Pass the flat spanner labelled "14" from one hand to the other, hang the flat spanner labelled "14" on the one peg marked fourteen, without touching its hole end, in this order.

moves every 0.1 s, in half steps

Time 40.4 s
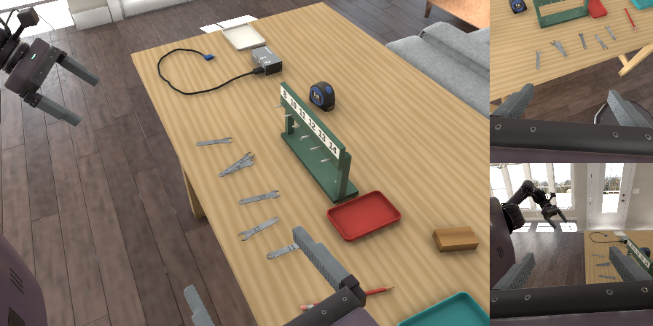C545 R493589305452507587587495549110e475615191 L416615412568573500496503400110e319602372

R498498499 L498498499500500500460
L506502500500498500460
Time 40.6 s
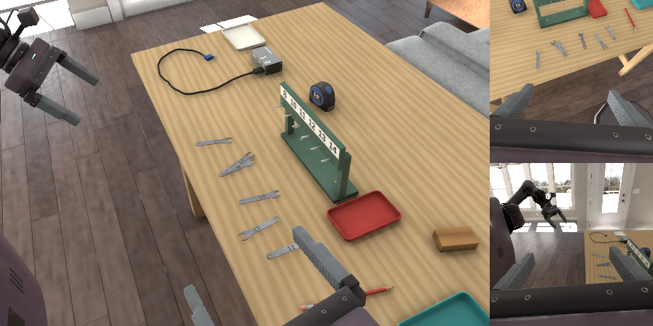C545 R493589305452507587587495549110e475615191 L416615412568573500496503400110e319602372

L518510503499496502460e501488511
R499500498 L540522506497492505500e504470524
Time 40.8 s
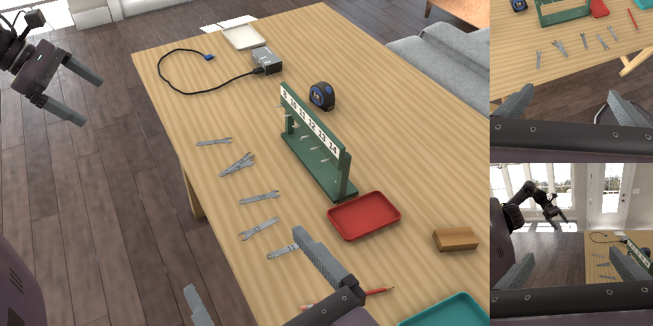C545 R493589305452507587587495549110e475615191 L419616413567574501498503400103e319601373

L563532511494486507500e513464551
L579540515494482509460e531472577
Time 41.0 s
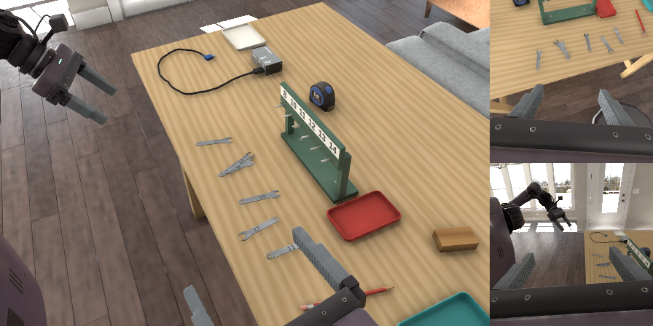C545 R493589305452507587587495549110e475615191 L427620414564576503504500400074e320597378

L585546516494480509460
L585548516494478509469
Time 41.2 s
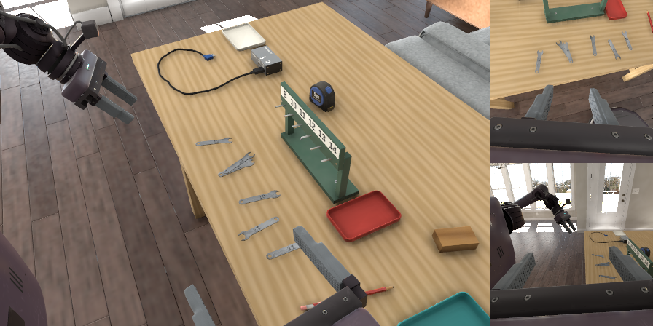C545 R493589305452507587587496549110e475615191 L437626416561579505512497401045e325594388

L583548516493476511500
L581550515493476511500
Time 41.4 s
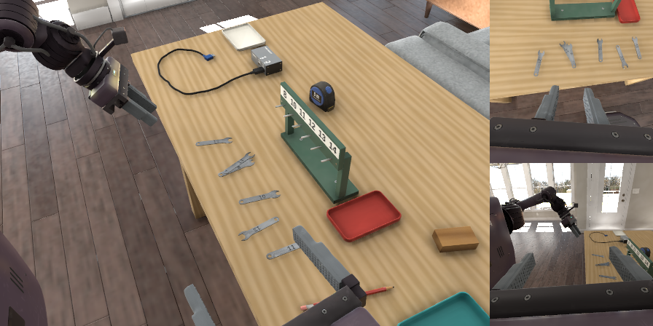C545 R493589305452507587587496549110e475615191 L446631418557582508520495402036e332590399

L583552516493476511500
L580554517493474513500
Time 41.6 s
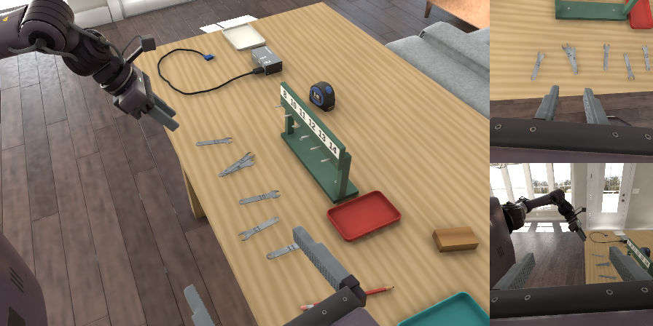C545 R493589305452507587587496549110e475615191 L455638420553585510529493405036e342588409

L578556517492472514500
L574558516490472514500
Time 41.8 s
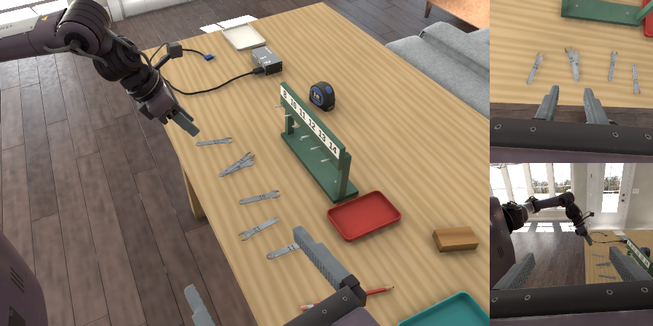C545 R493589305452507587587496549110e475615191 L464644422546588512540491409036e355588417

L569560514490470514500
L560560514490468514500
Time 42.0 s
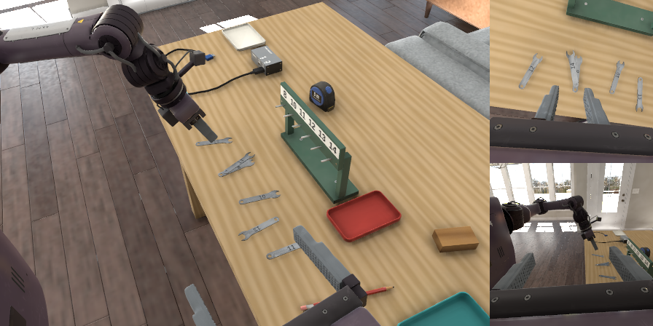C545 R493589305452507587587496549110e475615191 L471651424540591513550490414036e367590422

L555560512492468516500
L545558510492472514500e595516515
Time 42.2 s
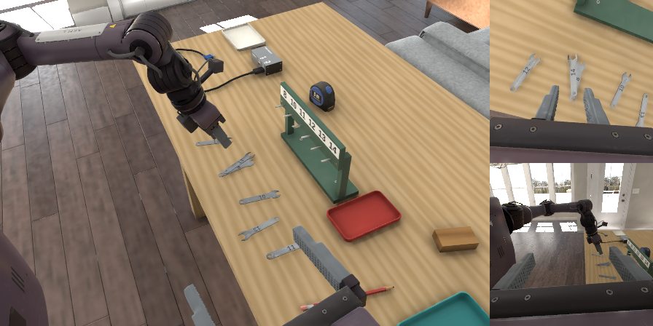C545 R493589305452507587587496549110e475615190 L477658425533593514560490421036e379593425

L537554510493478511500
L525542509496486507500
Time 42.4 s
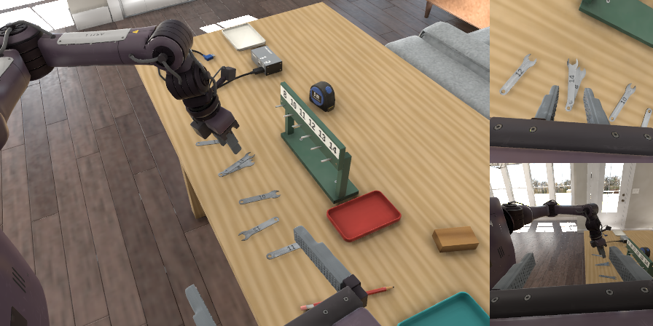C545 R493589305452507587587496549110e475615190 L481664426528595514567491426036e387594426

L512532503
L506516502500498500500
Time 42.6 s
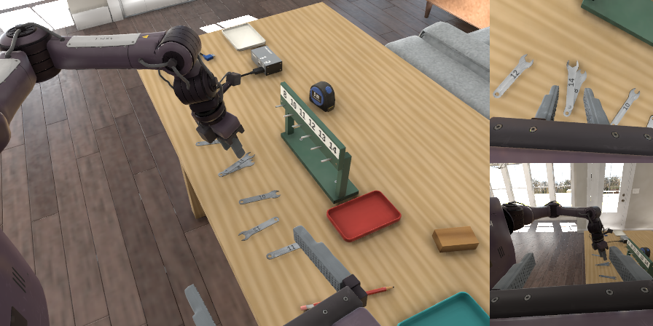C545 R493589305452507587587496549110e475615190 L482667427527595513568491427036e390595426

L499506502
L498500499
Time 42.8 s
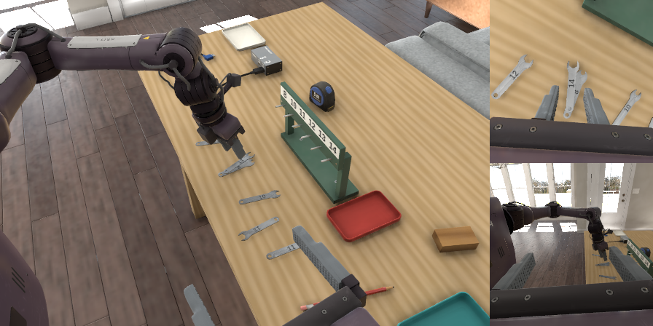C545 R493589305452507587587495549110e475615190 L482667427527595513568491427036e391595426

hold
hold
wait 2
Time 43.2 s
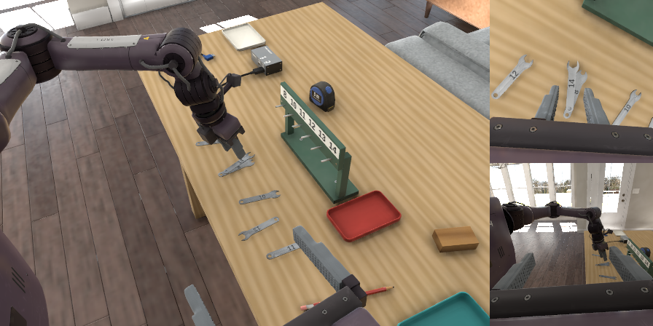C545 R493589305452507587587496549110e475615190 L482667427527595514568491427036e390595426

L497496497
hold
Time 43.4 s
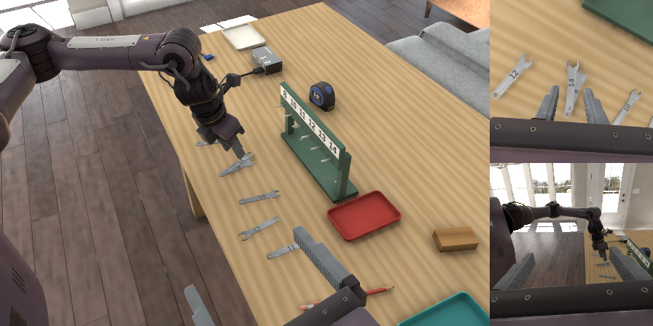C545 R493589305452507587587496549110e475615190 L482667427527595514568491427036e390595426

L498496499
hold
hold
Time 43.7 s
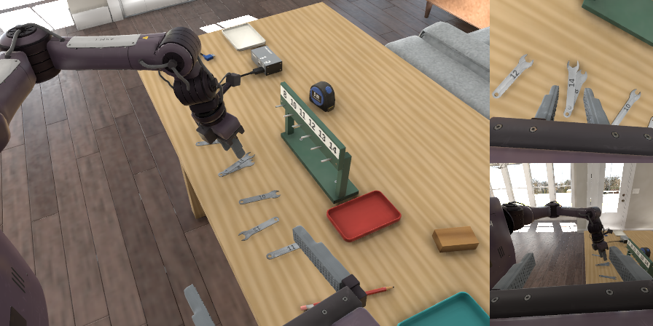C545 R493589305452507587587496549110e475615190 L482667427527595514568491427036e390595426

L507506504501500498489
L514516510
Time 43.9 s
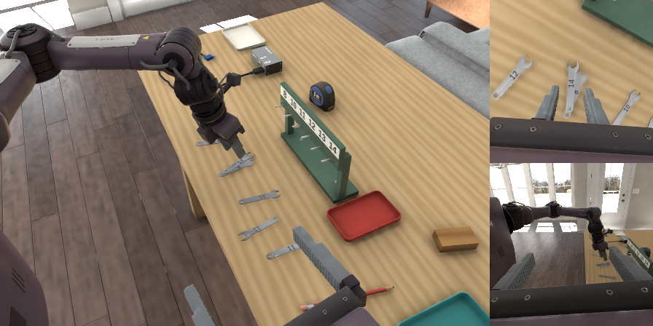C545 R493589305452507587587495549110e475615190 L483667427528595514568491427036e391596426

L519526513501498498500
L521530516502498499500
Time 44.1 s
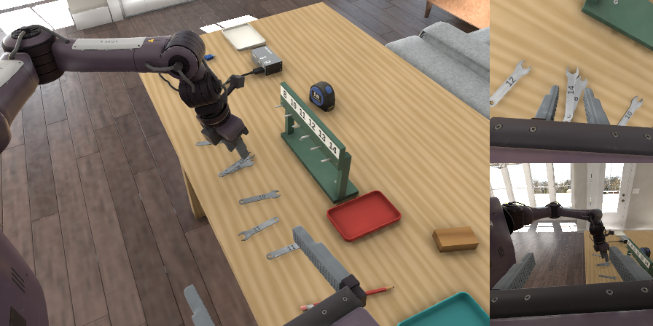C545 R493589305452507587587495549110e475615190 L485670429528595514568490427034e392596426

L517530513
L513524507501500498500
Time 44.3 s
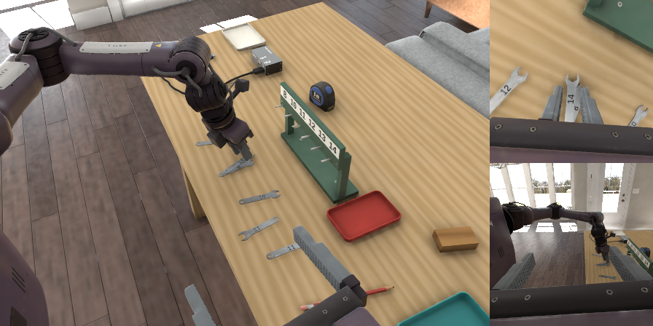C545 R493589305452507587587496549110e475615190 L487674431528595515568491428025e395598425

L507516504
L501510502
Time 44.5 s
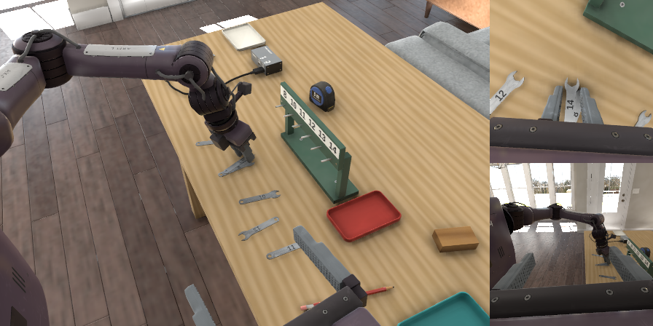C545 R493589305452507587587496549110e475615190 L488676431529595515568491428025e395598425

hold
hold
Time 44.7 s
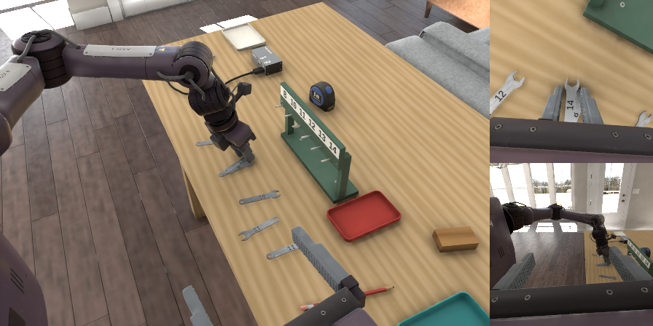C545 R493589305452507587587495549110e475615190 L488676431529595515568491428025e395598425

hold
hold
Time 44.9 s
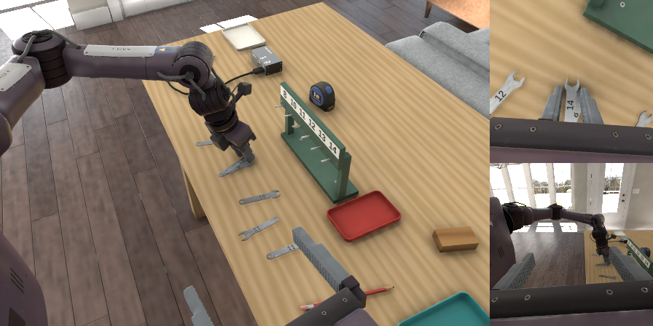C545 R493589305452507587587495549110e475615190 L488676431528595515568491428025e396598425

L500504500500500500495
hold
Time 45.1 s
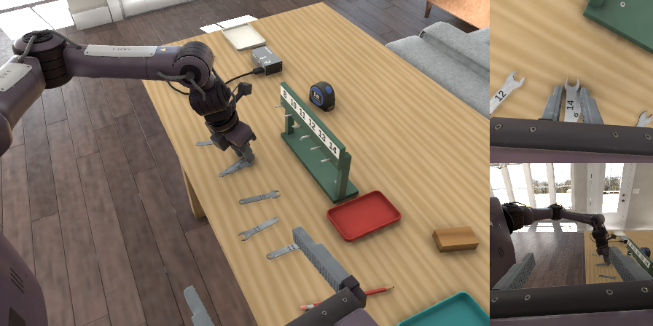C545 R493589305452507587587495549110e475615191 L488676431528595515568491428025e396598425

L500502500
hold
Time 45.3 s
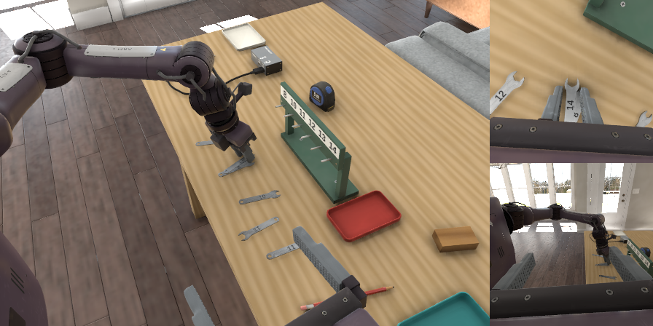C545 R493589305452507587587495549110e475615191 L488676431528595515569491428023e396598425

hold
hold
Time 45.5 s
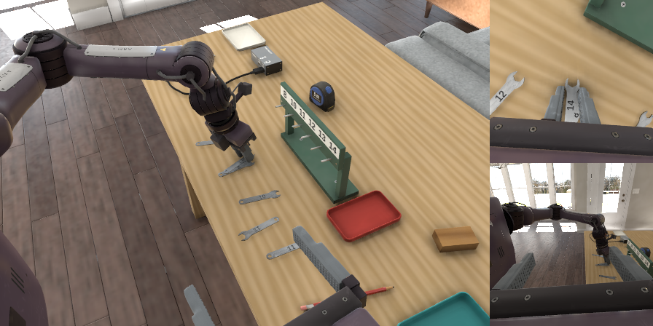C545 R493589305452507587587495549110e475615191 L488676431528595515568491428020e396598425

L501502498501500498491
hold
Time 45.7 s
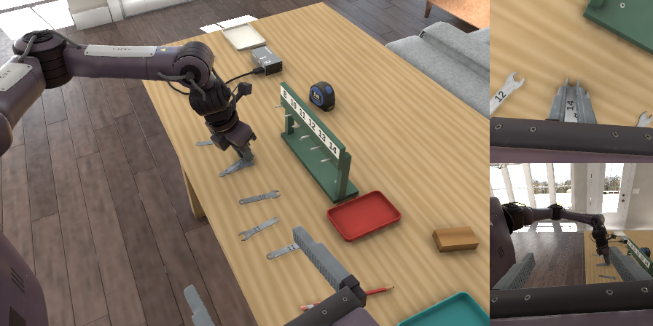C545 R493589305452507587587495549110e475615191 L488676431528595515568491428014e396598425

R498500499500500500460 L501500498
R498506508501502498460 L499490498
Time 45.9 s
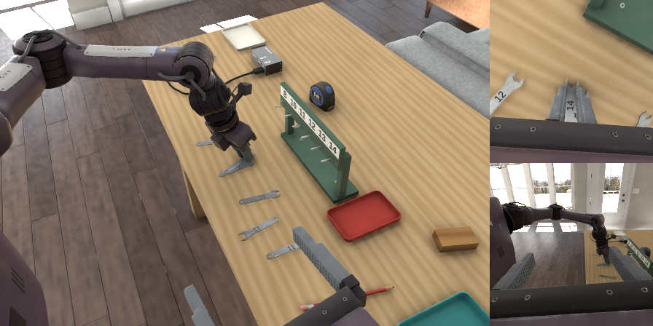C545 R493589305452507587587495548109e475615191 L488676431529595515568491428013e396598425

R498514516502502499460 L499476498498500499500
R497524528502504499460 L499454496491496502500
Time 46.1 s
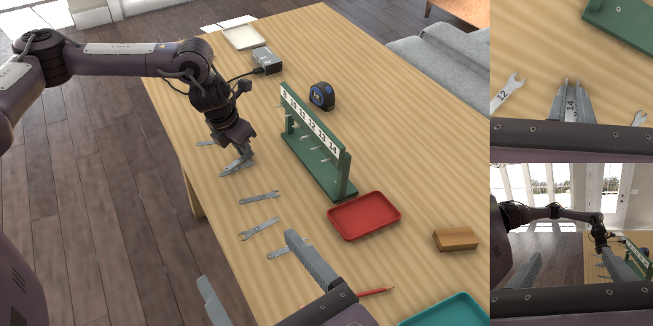C545 R493591308453506588588495547081e475616191 L488673431528595514569490428013e395598425

R497534543503508497460 L499438489484492504500
R497540551503510495460 L500432484478488505500
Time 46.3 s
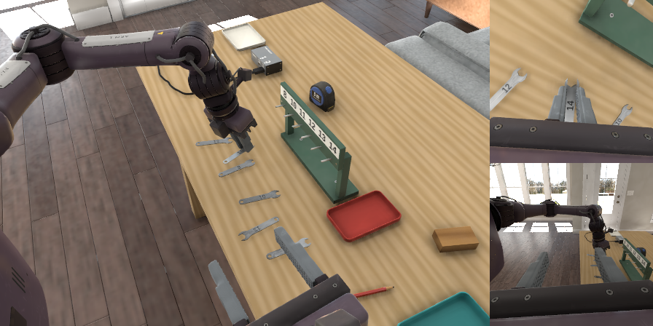C545 R493595313456506589589493545060e476618193 L489666430527596508572486432013e396597425

R499542551505510495464 L500436477471484507500e527474499
R500542554505510495500e505518514 L501440473467482508500e530466498
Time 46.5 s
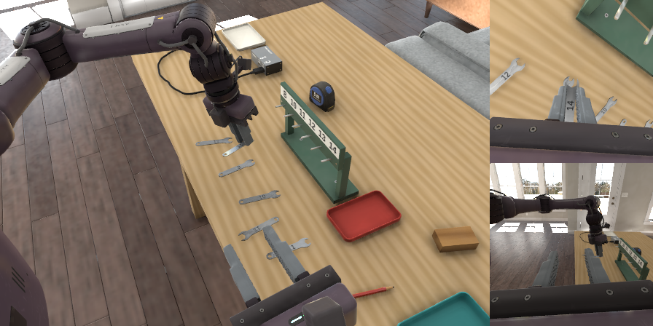C545 R493599318458505591590491542038e477621195 L489661428525597501575482436013e398594425

R500540556505512497500e508534531 L502442469467482508500e528462497
R498538555503512495500 L502444463469484508500e526458495
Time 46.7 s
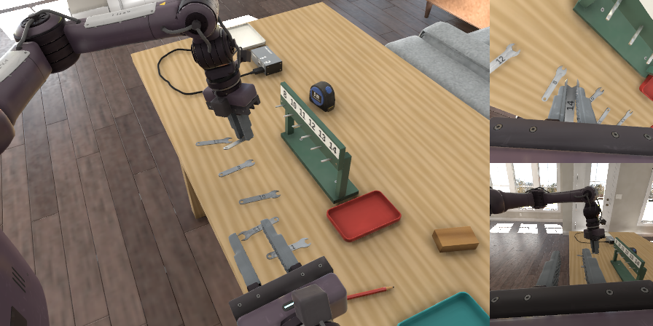C545 R493604326463504593592488537031e477624198 L489653424522597488581475446013e401590425

R498538555503512495500 L503444457469484508500e522452494
R500534556505512495500 L503446451469482508500e519454493
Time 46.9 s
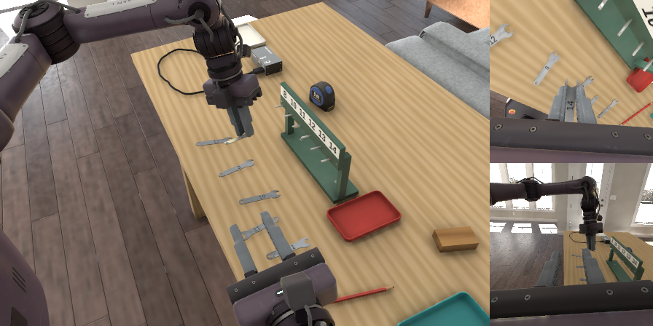C545 R493609333467503594593486533031e478628202 L490647419520595478585472455013e403585424

R499534558505512495500 L504450447469482508500e519466493
R497532559506514493500 L503452441469484508500e514472493
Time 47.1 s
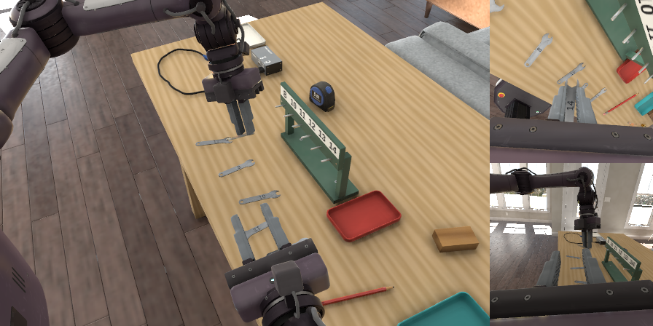C545 R493613339472502596594483528031e479632206 L490642413519593468588470464013e404581424

R499530560506514493500 L504454437469484506500e508474494
R498526562506514493500 L504454431467484506500e503478495
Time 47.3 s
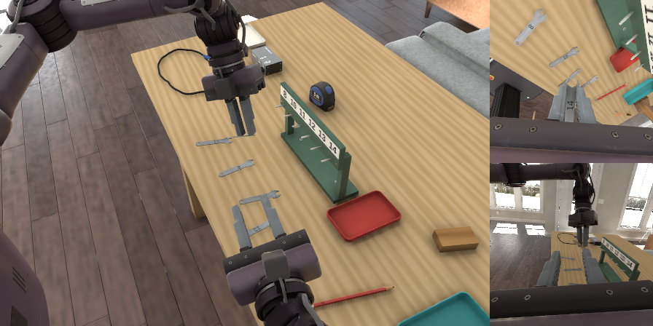C545 R493616346476500597595480523031e479636210 L491637406519589459591468474013e404578423

R498522564506516493500 L505458427467484508500e501482496
R498520564508516494500 L507460421469482508500e494484498
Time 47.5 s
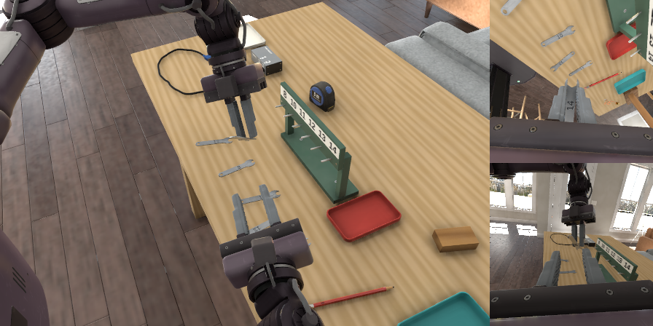C545 R493618354482498598596477517031e479639216 L492632398519584449594469484013e403576423

R496516563508516494500 L506462417469482506500e490492499
R497510557506516493500 L505466421472486505500
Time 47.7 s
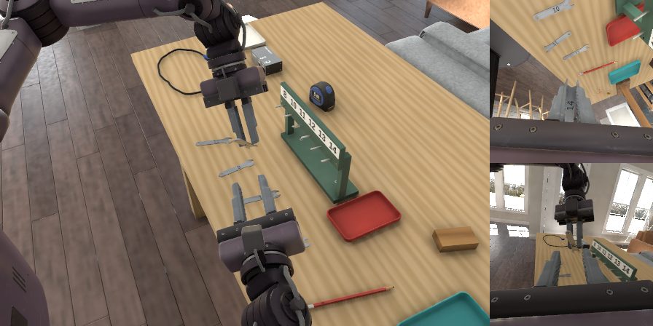C545 R493620361488496599596475511031e478643221 L493628389521578441595470494013e402575423

R497504549505514495500 L504470429476488504500
R499500535505512497500 L504480447482490504500
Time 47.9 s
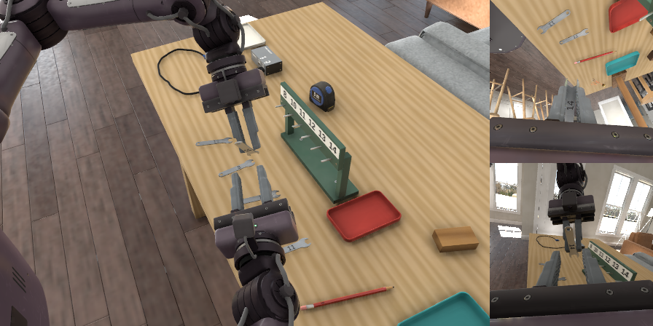C545 R492621366493494600596473506031e478645226 L493626382522574436596471500013e401576424

R499498518503508497500 L503488466489494503500
R498498506 L501494482494498500500
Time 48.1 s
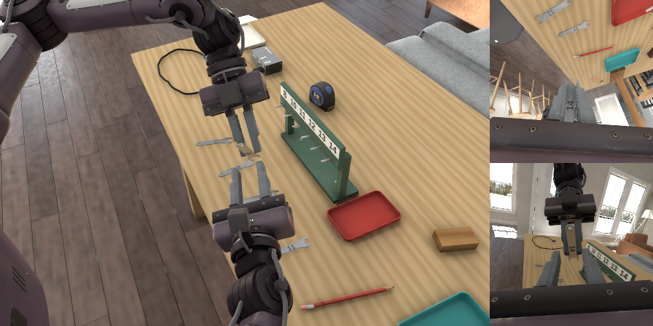C545 R492621368495493600596472503031e477647228 L494625380523572434596472503013e400578424

hold
hold
hold
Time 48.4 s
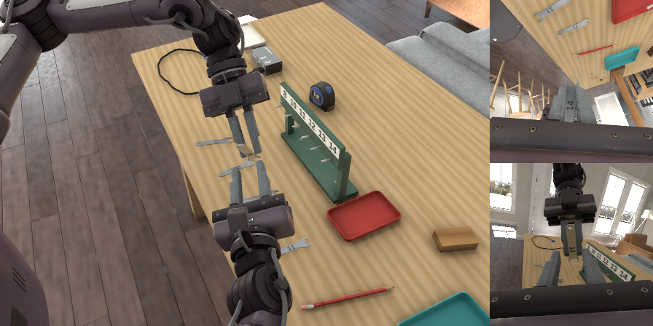C545 R492621368495493600596472503031e477647229 L494625380523571434596472503013e400578424

hold
L499498498
R497496495
R498496493
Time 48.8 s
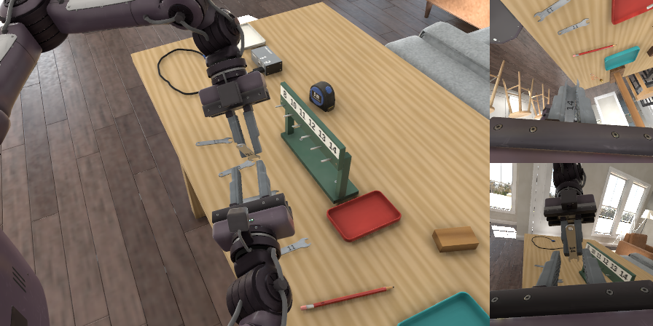C545 R492620368495493600596472503031e477647229 L494625380523571434596472503013e400578424

hold
hold
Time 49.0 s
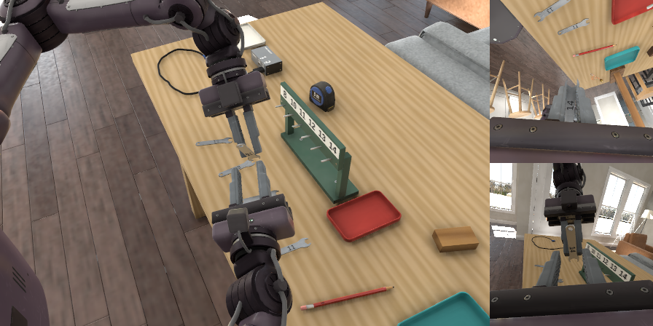C545 R492620368495494600596472503031e477647228 L494625380523571434596472503013e400578424

hold
R498498508502500501494
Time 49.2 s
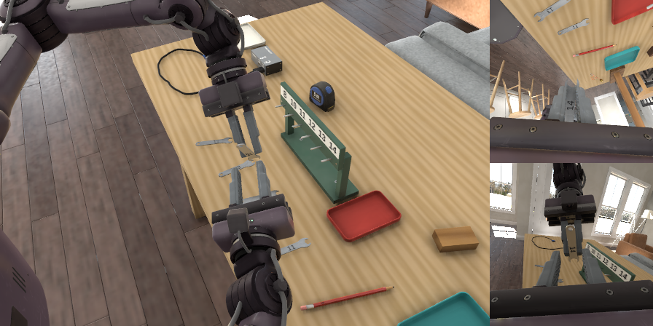C545 R492620368495493600596472503031e477647228 L494625380523571434596472503013e400578424

R498498516
R498498522500500500500
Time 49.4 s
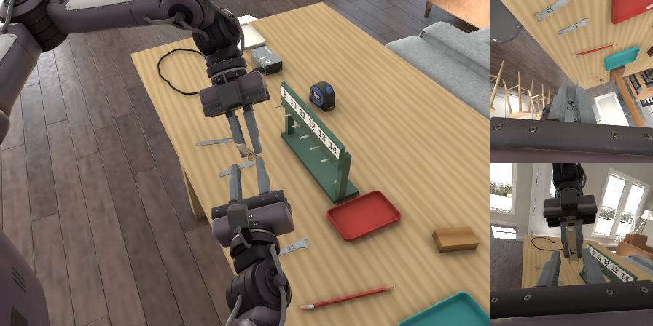C545 R492620370495493600596472503029e477647230 L494625380523571434596472503013e400578424

R500498525
R500498525
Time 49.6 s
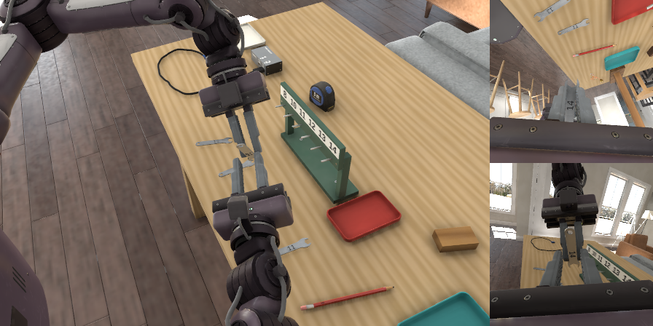C545 R492620373495493600596472503025e478647233 L494625380523571434596472503013e400578424

R499498520
R498496514
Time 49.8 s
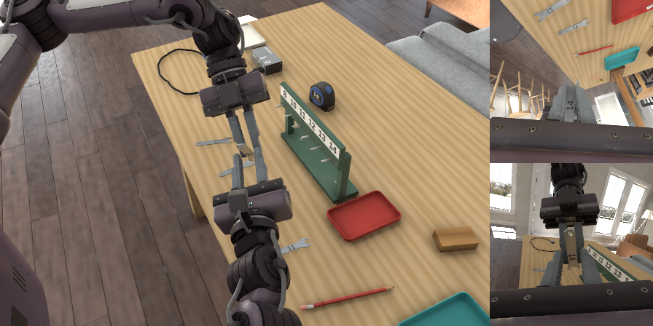C545 R492620376495493600596472503025e479647236 L494625380523571434596472503013e400578424

R498496508
hold
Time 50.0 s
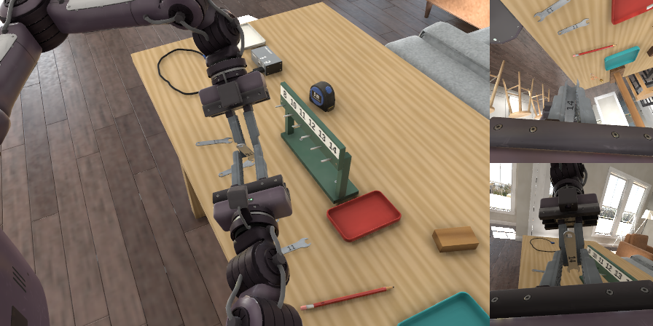C545 R492620377495493600596472503025e479647237 L494625380523571434596472503013e400578424

hold
R499498496500500500484
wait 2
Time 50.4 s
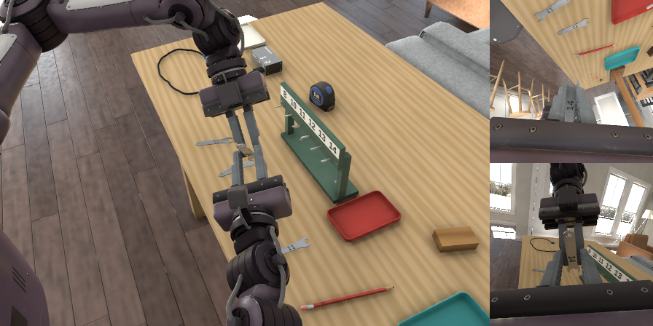C545 R492620377495493600596472503025e479647237 L494625380523571434596472503013e400578424

hold
hold
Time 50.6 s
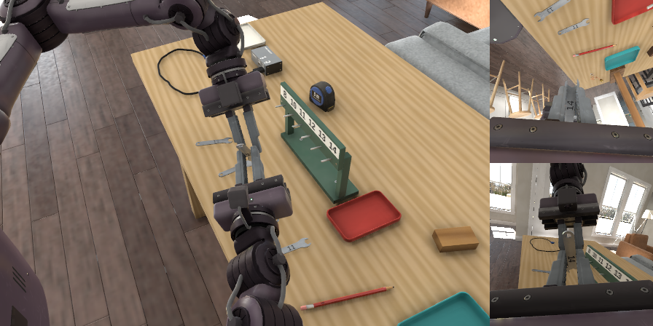C545 R492620377495493600596472503013e479647237 L494625380523571434596472503013e400578424

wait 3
L499498498500500500523
hold
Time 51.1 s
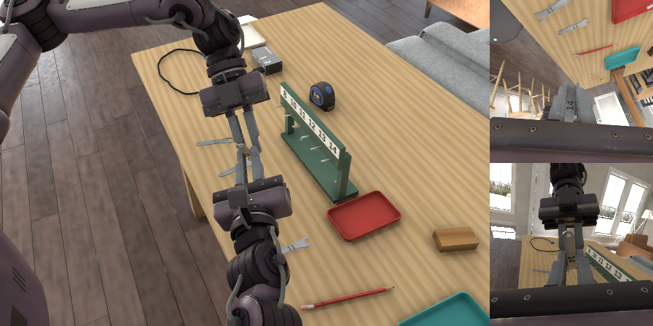C545 R492620377495493600596472503013e479647237 L494625380523571433596472503013e400578424

hold
R499498498
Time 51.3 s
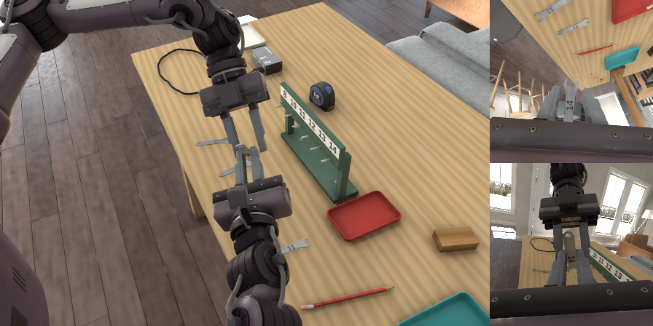C545 R492620377495493600596472503013e479647237 L494625380523571433596472503036e400578424

hold
hold
R499498496500504500500 L495492503
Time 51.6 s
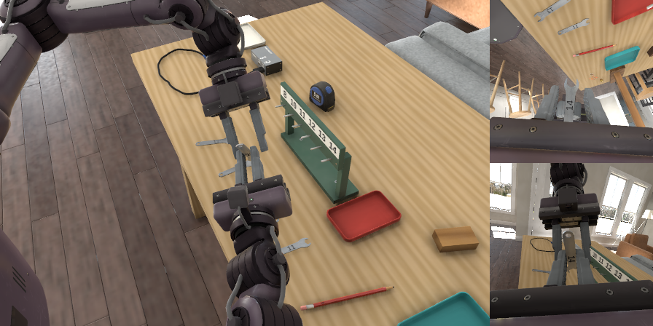C545 R492620377495493600596472503013e479647237 L494625380523571433596472503036e400578424

R500500494498508501500 L493482513
R500502492497514505500 L482470530
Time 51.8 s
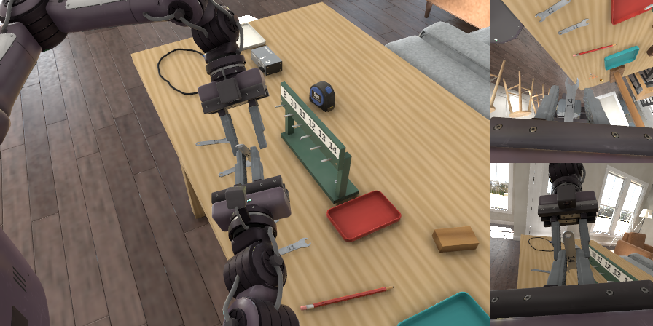C545 R492620377498494600596473501013e478648237 L493623381523571433596472503036e399577424

R503508488493522511500 L464458550
R505514489493528513500 L448454563e470470496
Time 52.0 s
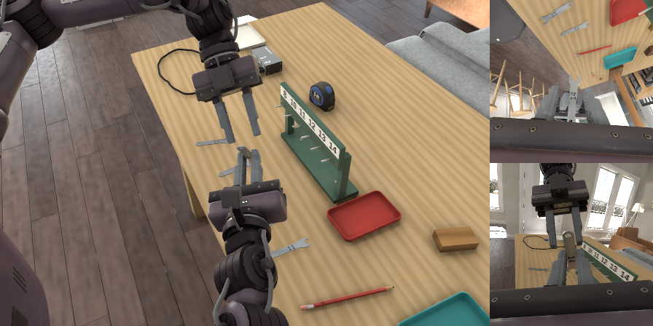C545 R493621376503496600597475496013e476649236 L491620385523571433596472503036e397576424

R508520494492530514500 L434460567e460462494
R511528499492530514500 L429470564e460470494
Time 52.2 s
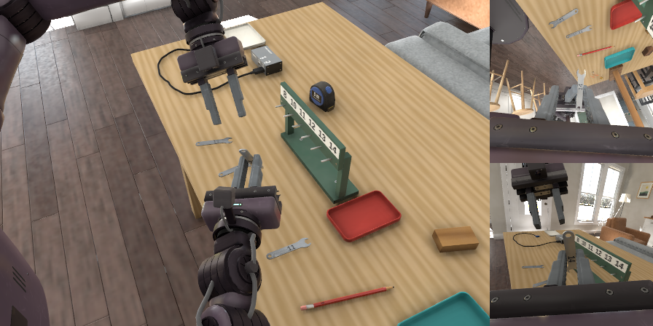C545 R494623375517500599597481483013e473652236 L483614395523571433596471503036e392573423

R515534504492530514500 L431484556e463474492
R521538508490532514500 L444492541e470470490
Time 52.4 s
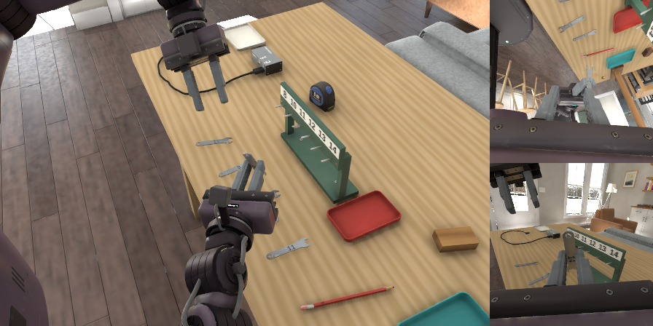C545 R495627376528505596595485473013e470654238 L475613401524571433596471503036e387570423

R522540510490532516500 L462496525e482474491
R523544514492530516500e498502539 L478498511e493482494
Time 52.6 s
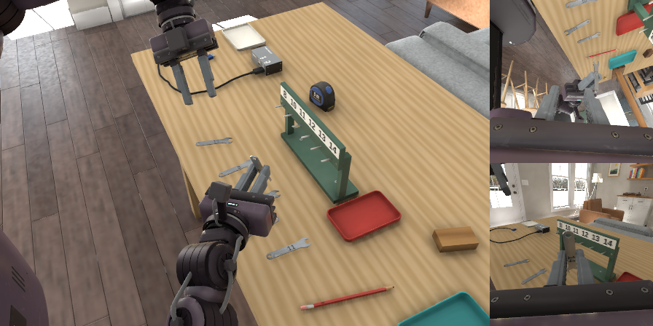C545 R498632377539511592592490462013e466656242 L471612405524571433596471503036e384568422

R526546517492530514500e522486541 L491500502e501490496
R530546520490532514500e532478550
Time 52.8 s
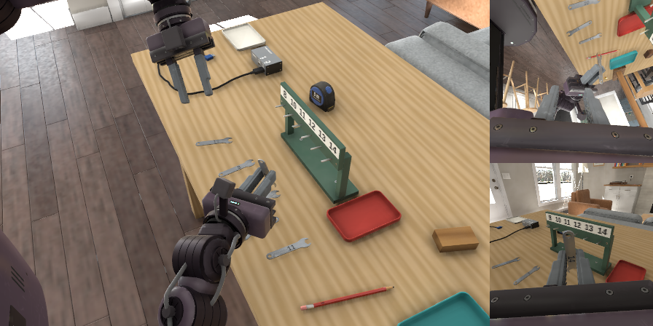C545 R501637379548516586588494452013e469655246 L470612405523571433596471503036e383567421

R531546523490532514500e534474559 L499498498
R533544523490532514500e535468563
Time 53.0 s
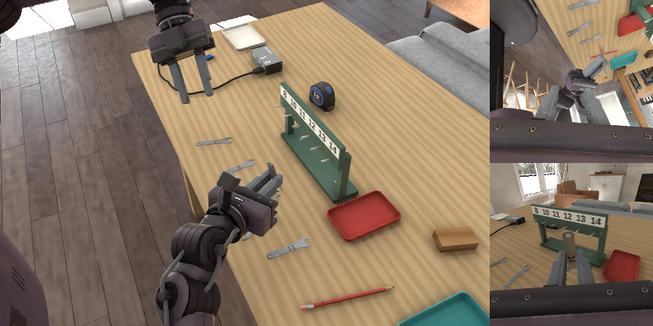C545 R505643382557522579582496442013e472652252 L470612405523571433596472503036e384567421

R535542524490530514500e532464566
R539538525492530514500e518466571
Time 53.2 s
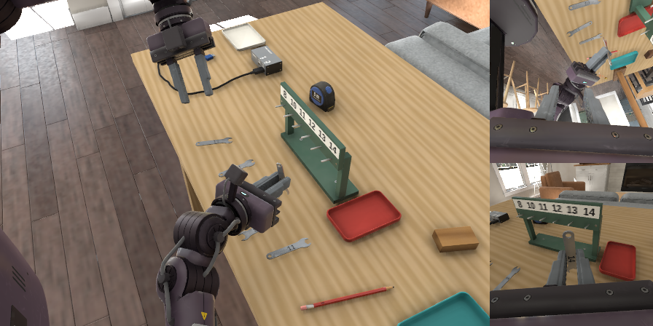C545 R508646384563527573576497435013e476648259 L470612405523571433596472503036e384567421

R541536523492532514500
R543532524490530514500
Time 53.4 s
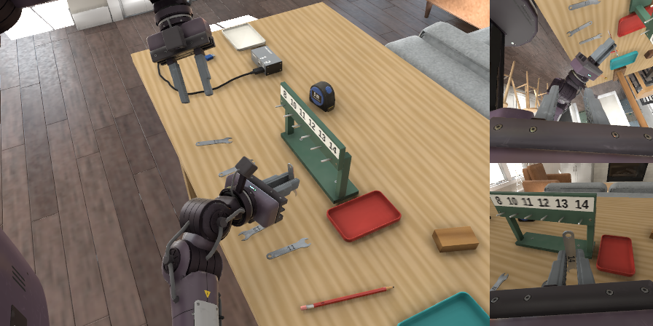C545 R512651387569532564568499427013e476645267 L470612405523571433596472503036e383567421

R543526524493524513500
R539518519495516509500
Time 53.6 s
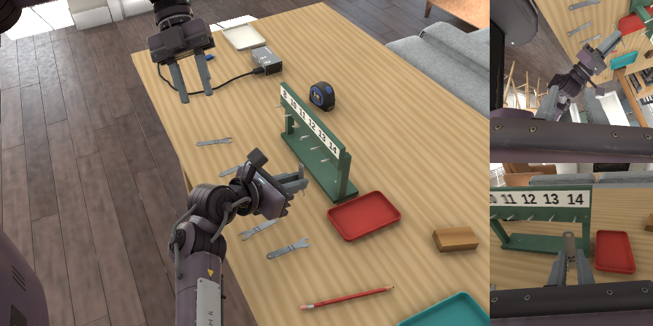C545 R519655391575539554558500419013e474643274 L470612405523571433596472503036e383567421

R530510512497508503500
R517504505
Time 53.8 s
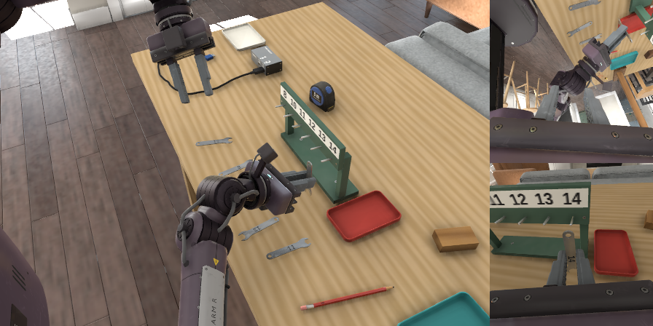C545 R522657393576541550555500417013e474642278 L470612405523571433596472503036e383567421

hold
hold
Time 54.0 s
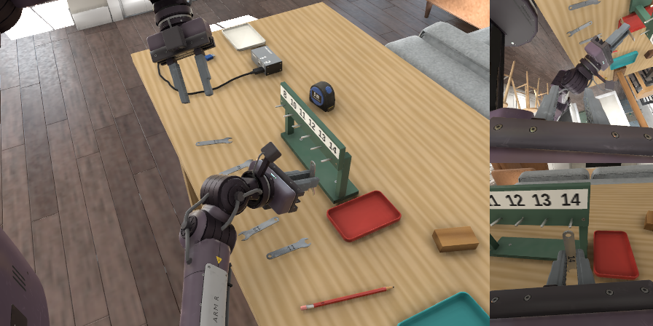C545 R523657393576541550555500417013e474642278 L470612405523571433596472503036e383567421

hold
hold
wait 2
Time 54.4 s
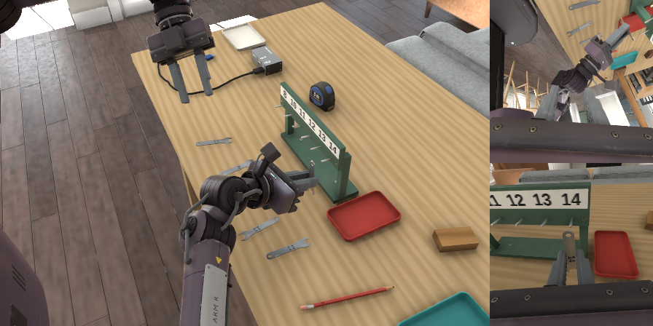C545 R523657393576541550555500417013e473642278 L470612405523571433596472503036e383567421

L500500494
hold
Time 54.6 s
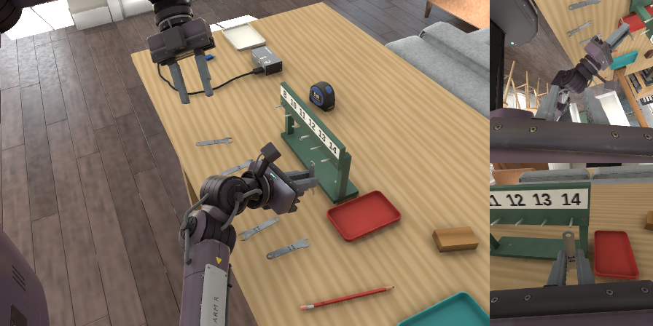C545 R523657393576541550555500417013e474642278 L470612405523571433596472503036e383567421

hold
hold
R502498501
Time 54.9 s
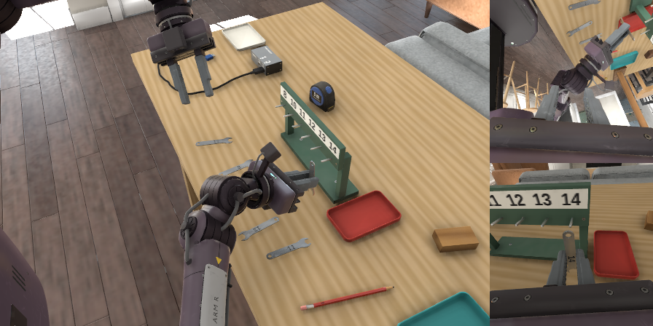C545 R523657393576541550555500417013e474642278 L470612405523571433596472503036e383567421

R508500502501502502500
R509500505
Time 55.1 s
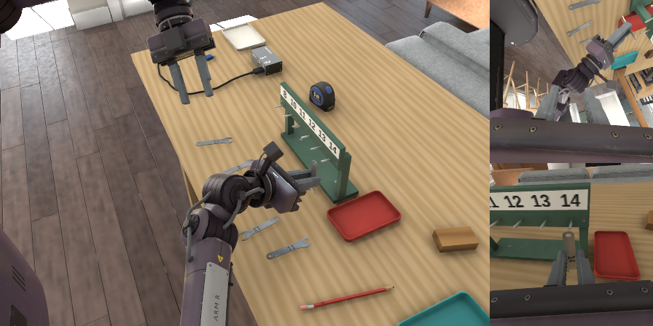C545 R524657394576542550555501416013e473642279 L470612405523571433596472503036e383567421

R509500505
R509498505
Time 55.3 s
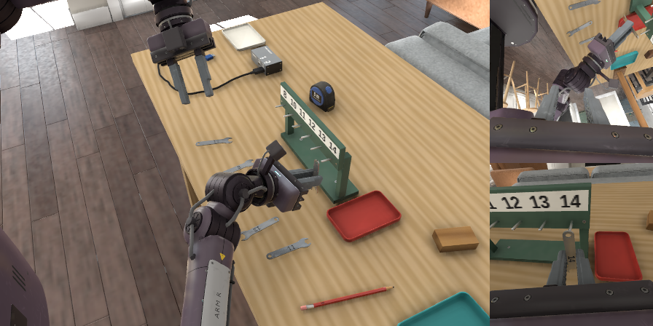C545 R526657395576542550555501416013e473642280 L470612405523571433596472503036e383567421

R512500503
R512500501
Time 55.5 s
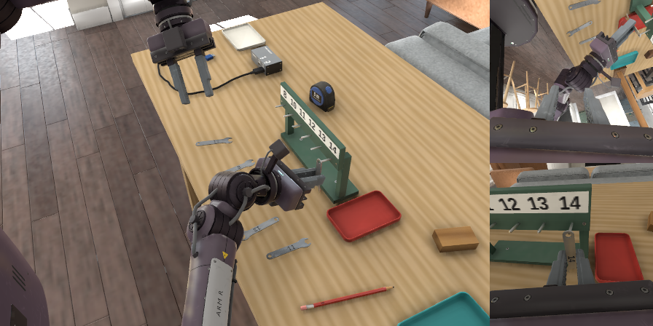C545 R527658395576542550555501416013e473641280 L470612405523571433596472503036e383567421

R510498501
R510500503
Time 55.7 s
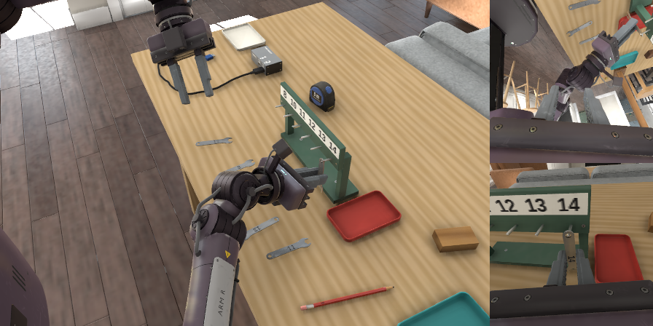C545 R528658396576542550555501416013e473641281 L470612405523571433596472503036e383567421

R510500503
R510498503
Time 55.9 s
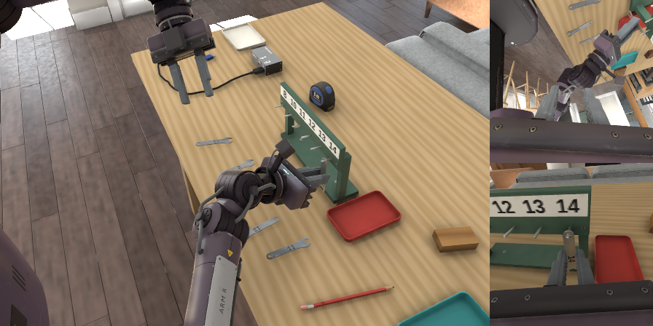C545 R529658396576542550555501416013e473641281 L470612405523571433596472503036e383567421

R510498503
R508500502
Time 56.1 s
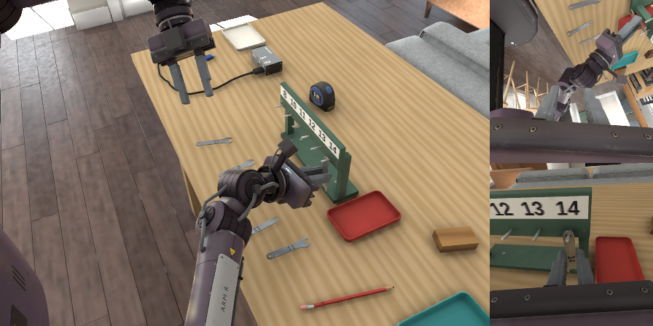C545 R531658397576542550555501416013e473640282 L470612405523571433596472503036e383567421

R506500500
hold
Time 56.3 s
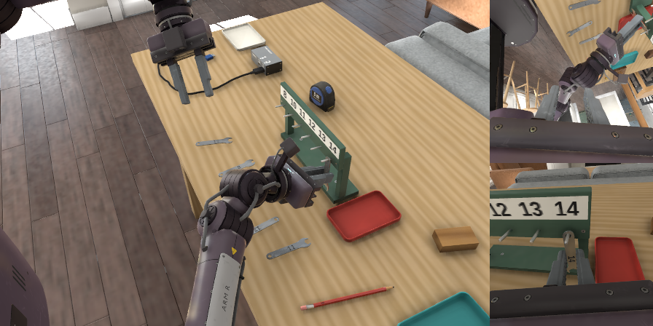C545 R531659397576542550555501416013e472640282 L470612405523571433596472503036e383567421

R501498498
hold
hold
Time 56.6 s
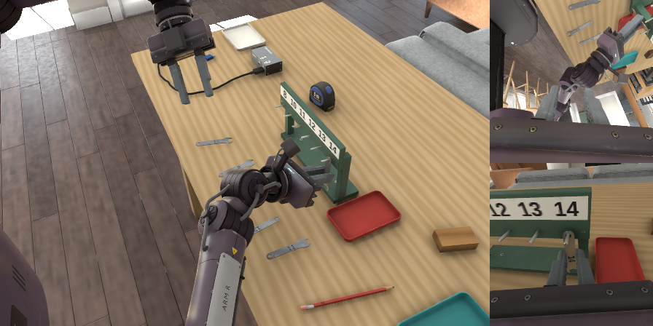C545 R531659397576542550555501416013e472640282 L470612405523571433596472503036e383567421

R499498496500500500521
hold
hold
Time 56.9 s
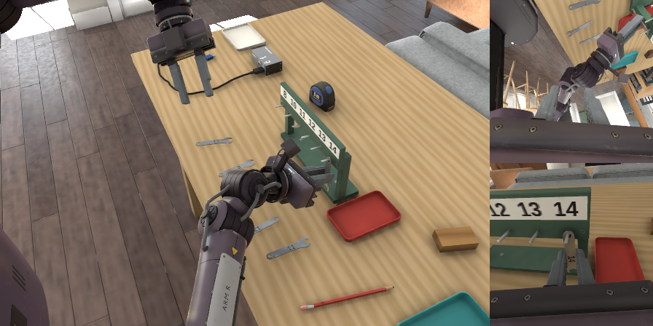C545 R532659397576542550555501416013e473640282 L470612405523571433596472503036e383567421

hold
hold
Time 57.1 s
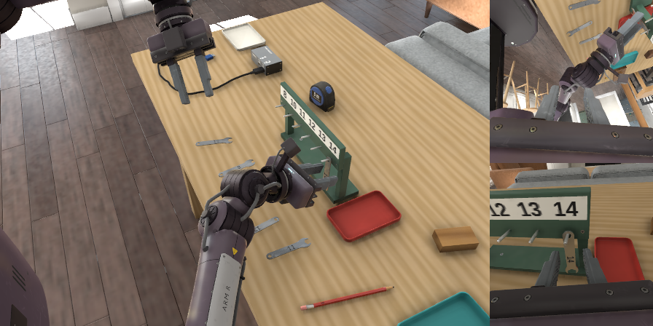C545 R532659397576542550555501416034e473640282 L470612405523571433596472503036e383567421

hold
R497498497
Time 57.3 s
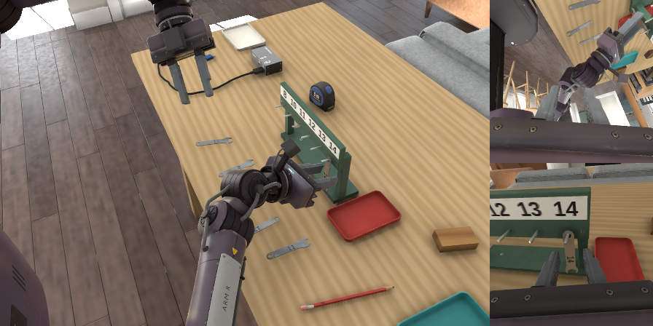C545 R532659397576542550555501416034e473640282 L470612405523571433596472503036e383567421

R488496491
R477496484
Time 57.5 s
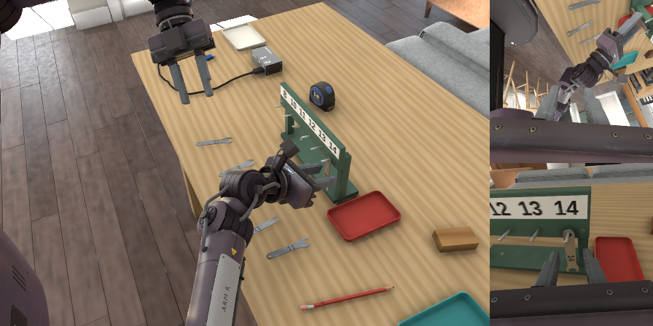C545 R531659397576542550555501416034e473640282 L470612405523571433596472503036e383567421

R462494471
R444490462
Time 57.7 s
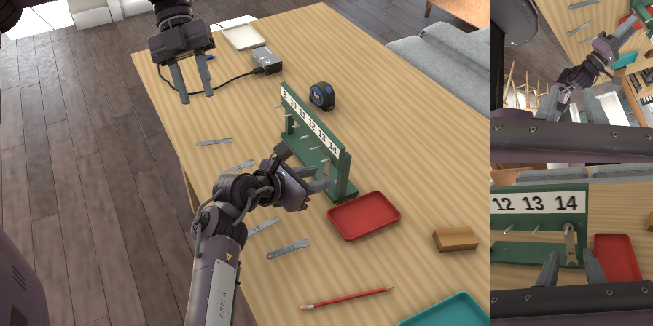C545 R527658394576542550555501416034e473642279 L470612405523571433596472503036e383567421

R437484456
R437478456
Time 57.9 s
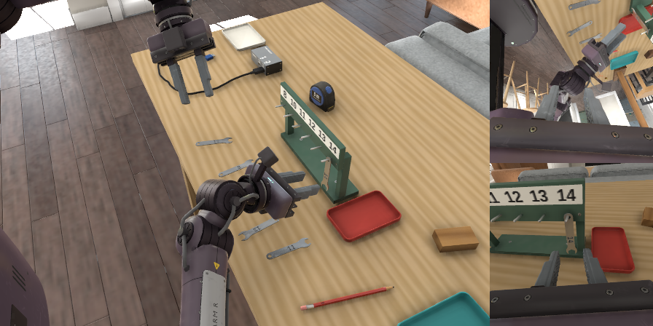C545 R520657390576542550555501416034e475643275 L470612405523571433596472503036e383567421

R442476460
R451476468
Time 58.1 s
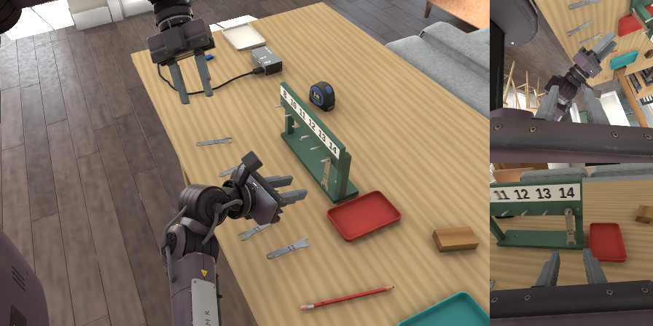C545 R513654385576542550555501416034e478642272 L470612405523571433596472503036e383567421

R467480477e522480495
R481484485e518482496
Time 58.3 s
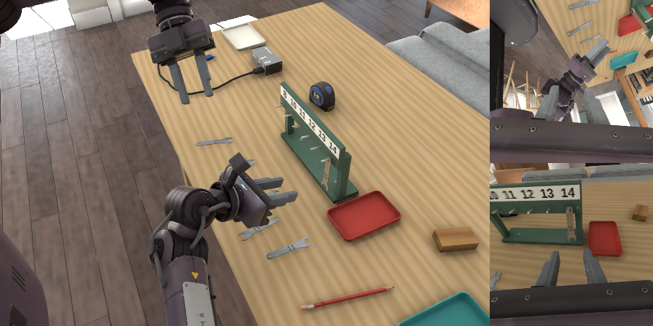C545 R509652383576542550555501416034e481639271 L470612405523571433596472503036e383567421

R492492492e508492500
hold
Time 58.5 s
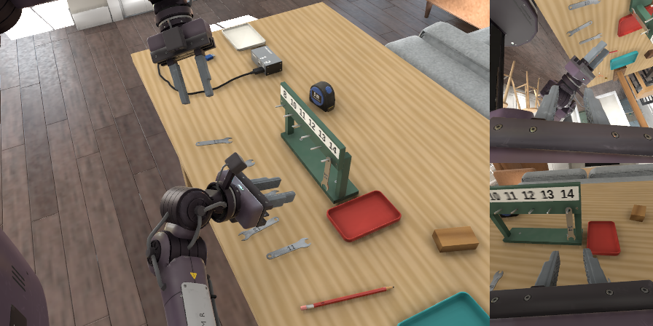C545 R509651382576542550555501416034e482638271 L470612405523571433596472503036e383567421

hold
hold
R499496498
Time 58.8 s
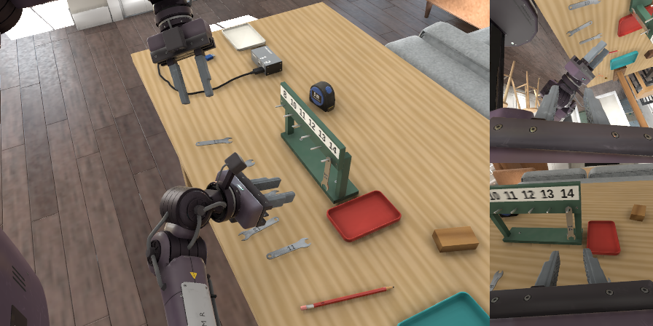C545 R509651382576542550555501416034e482638271 L470612405523571433596472503036e383567421

hold
R499494498
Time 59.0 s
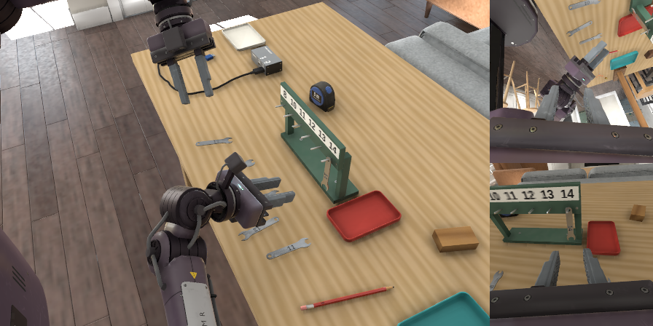C545 R509651382576542550555501416034e482638271 L470612405523571433596472503036e383567421

hold
hold
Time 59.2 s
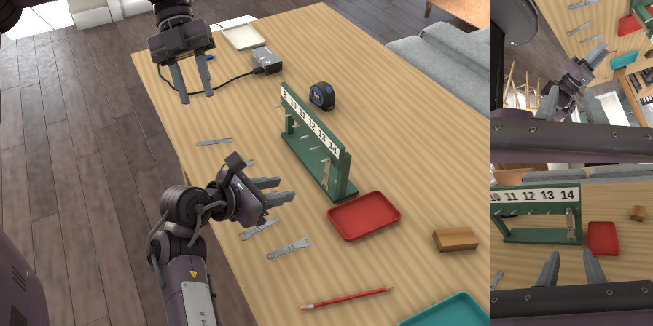C545 R509651382576542550555501416034e482638271 L470612405523571433596472503036e383567421

hold
hold
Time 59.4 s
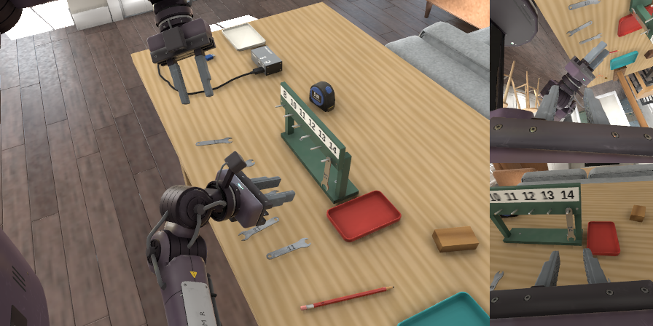C545 R509651382576542550555501416034e482638271 L470612405523571433596472503036e383567421

hold
hold
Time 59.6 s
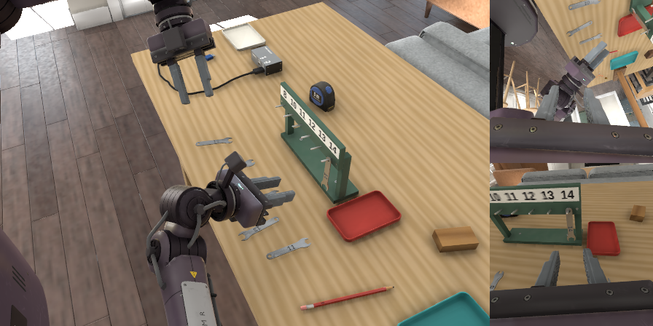C545 R509651382576542550555501416034e482638271 L470612405523571433596472503036e383567421

hold
hold
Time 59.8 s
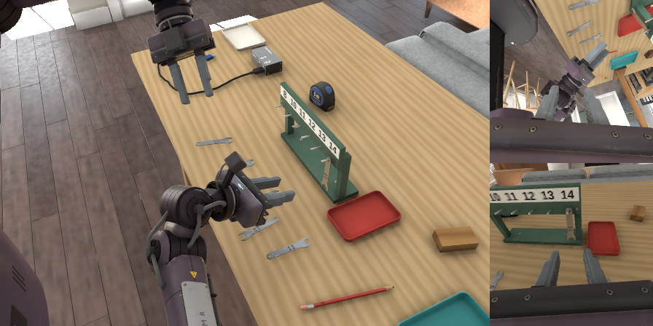C545 R509651382576542550555501416034e482638271 L470612405523571433596472503036e383567421

done
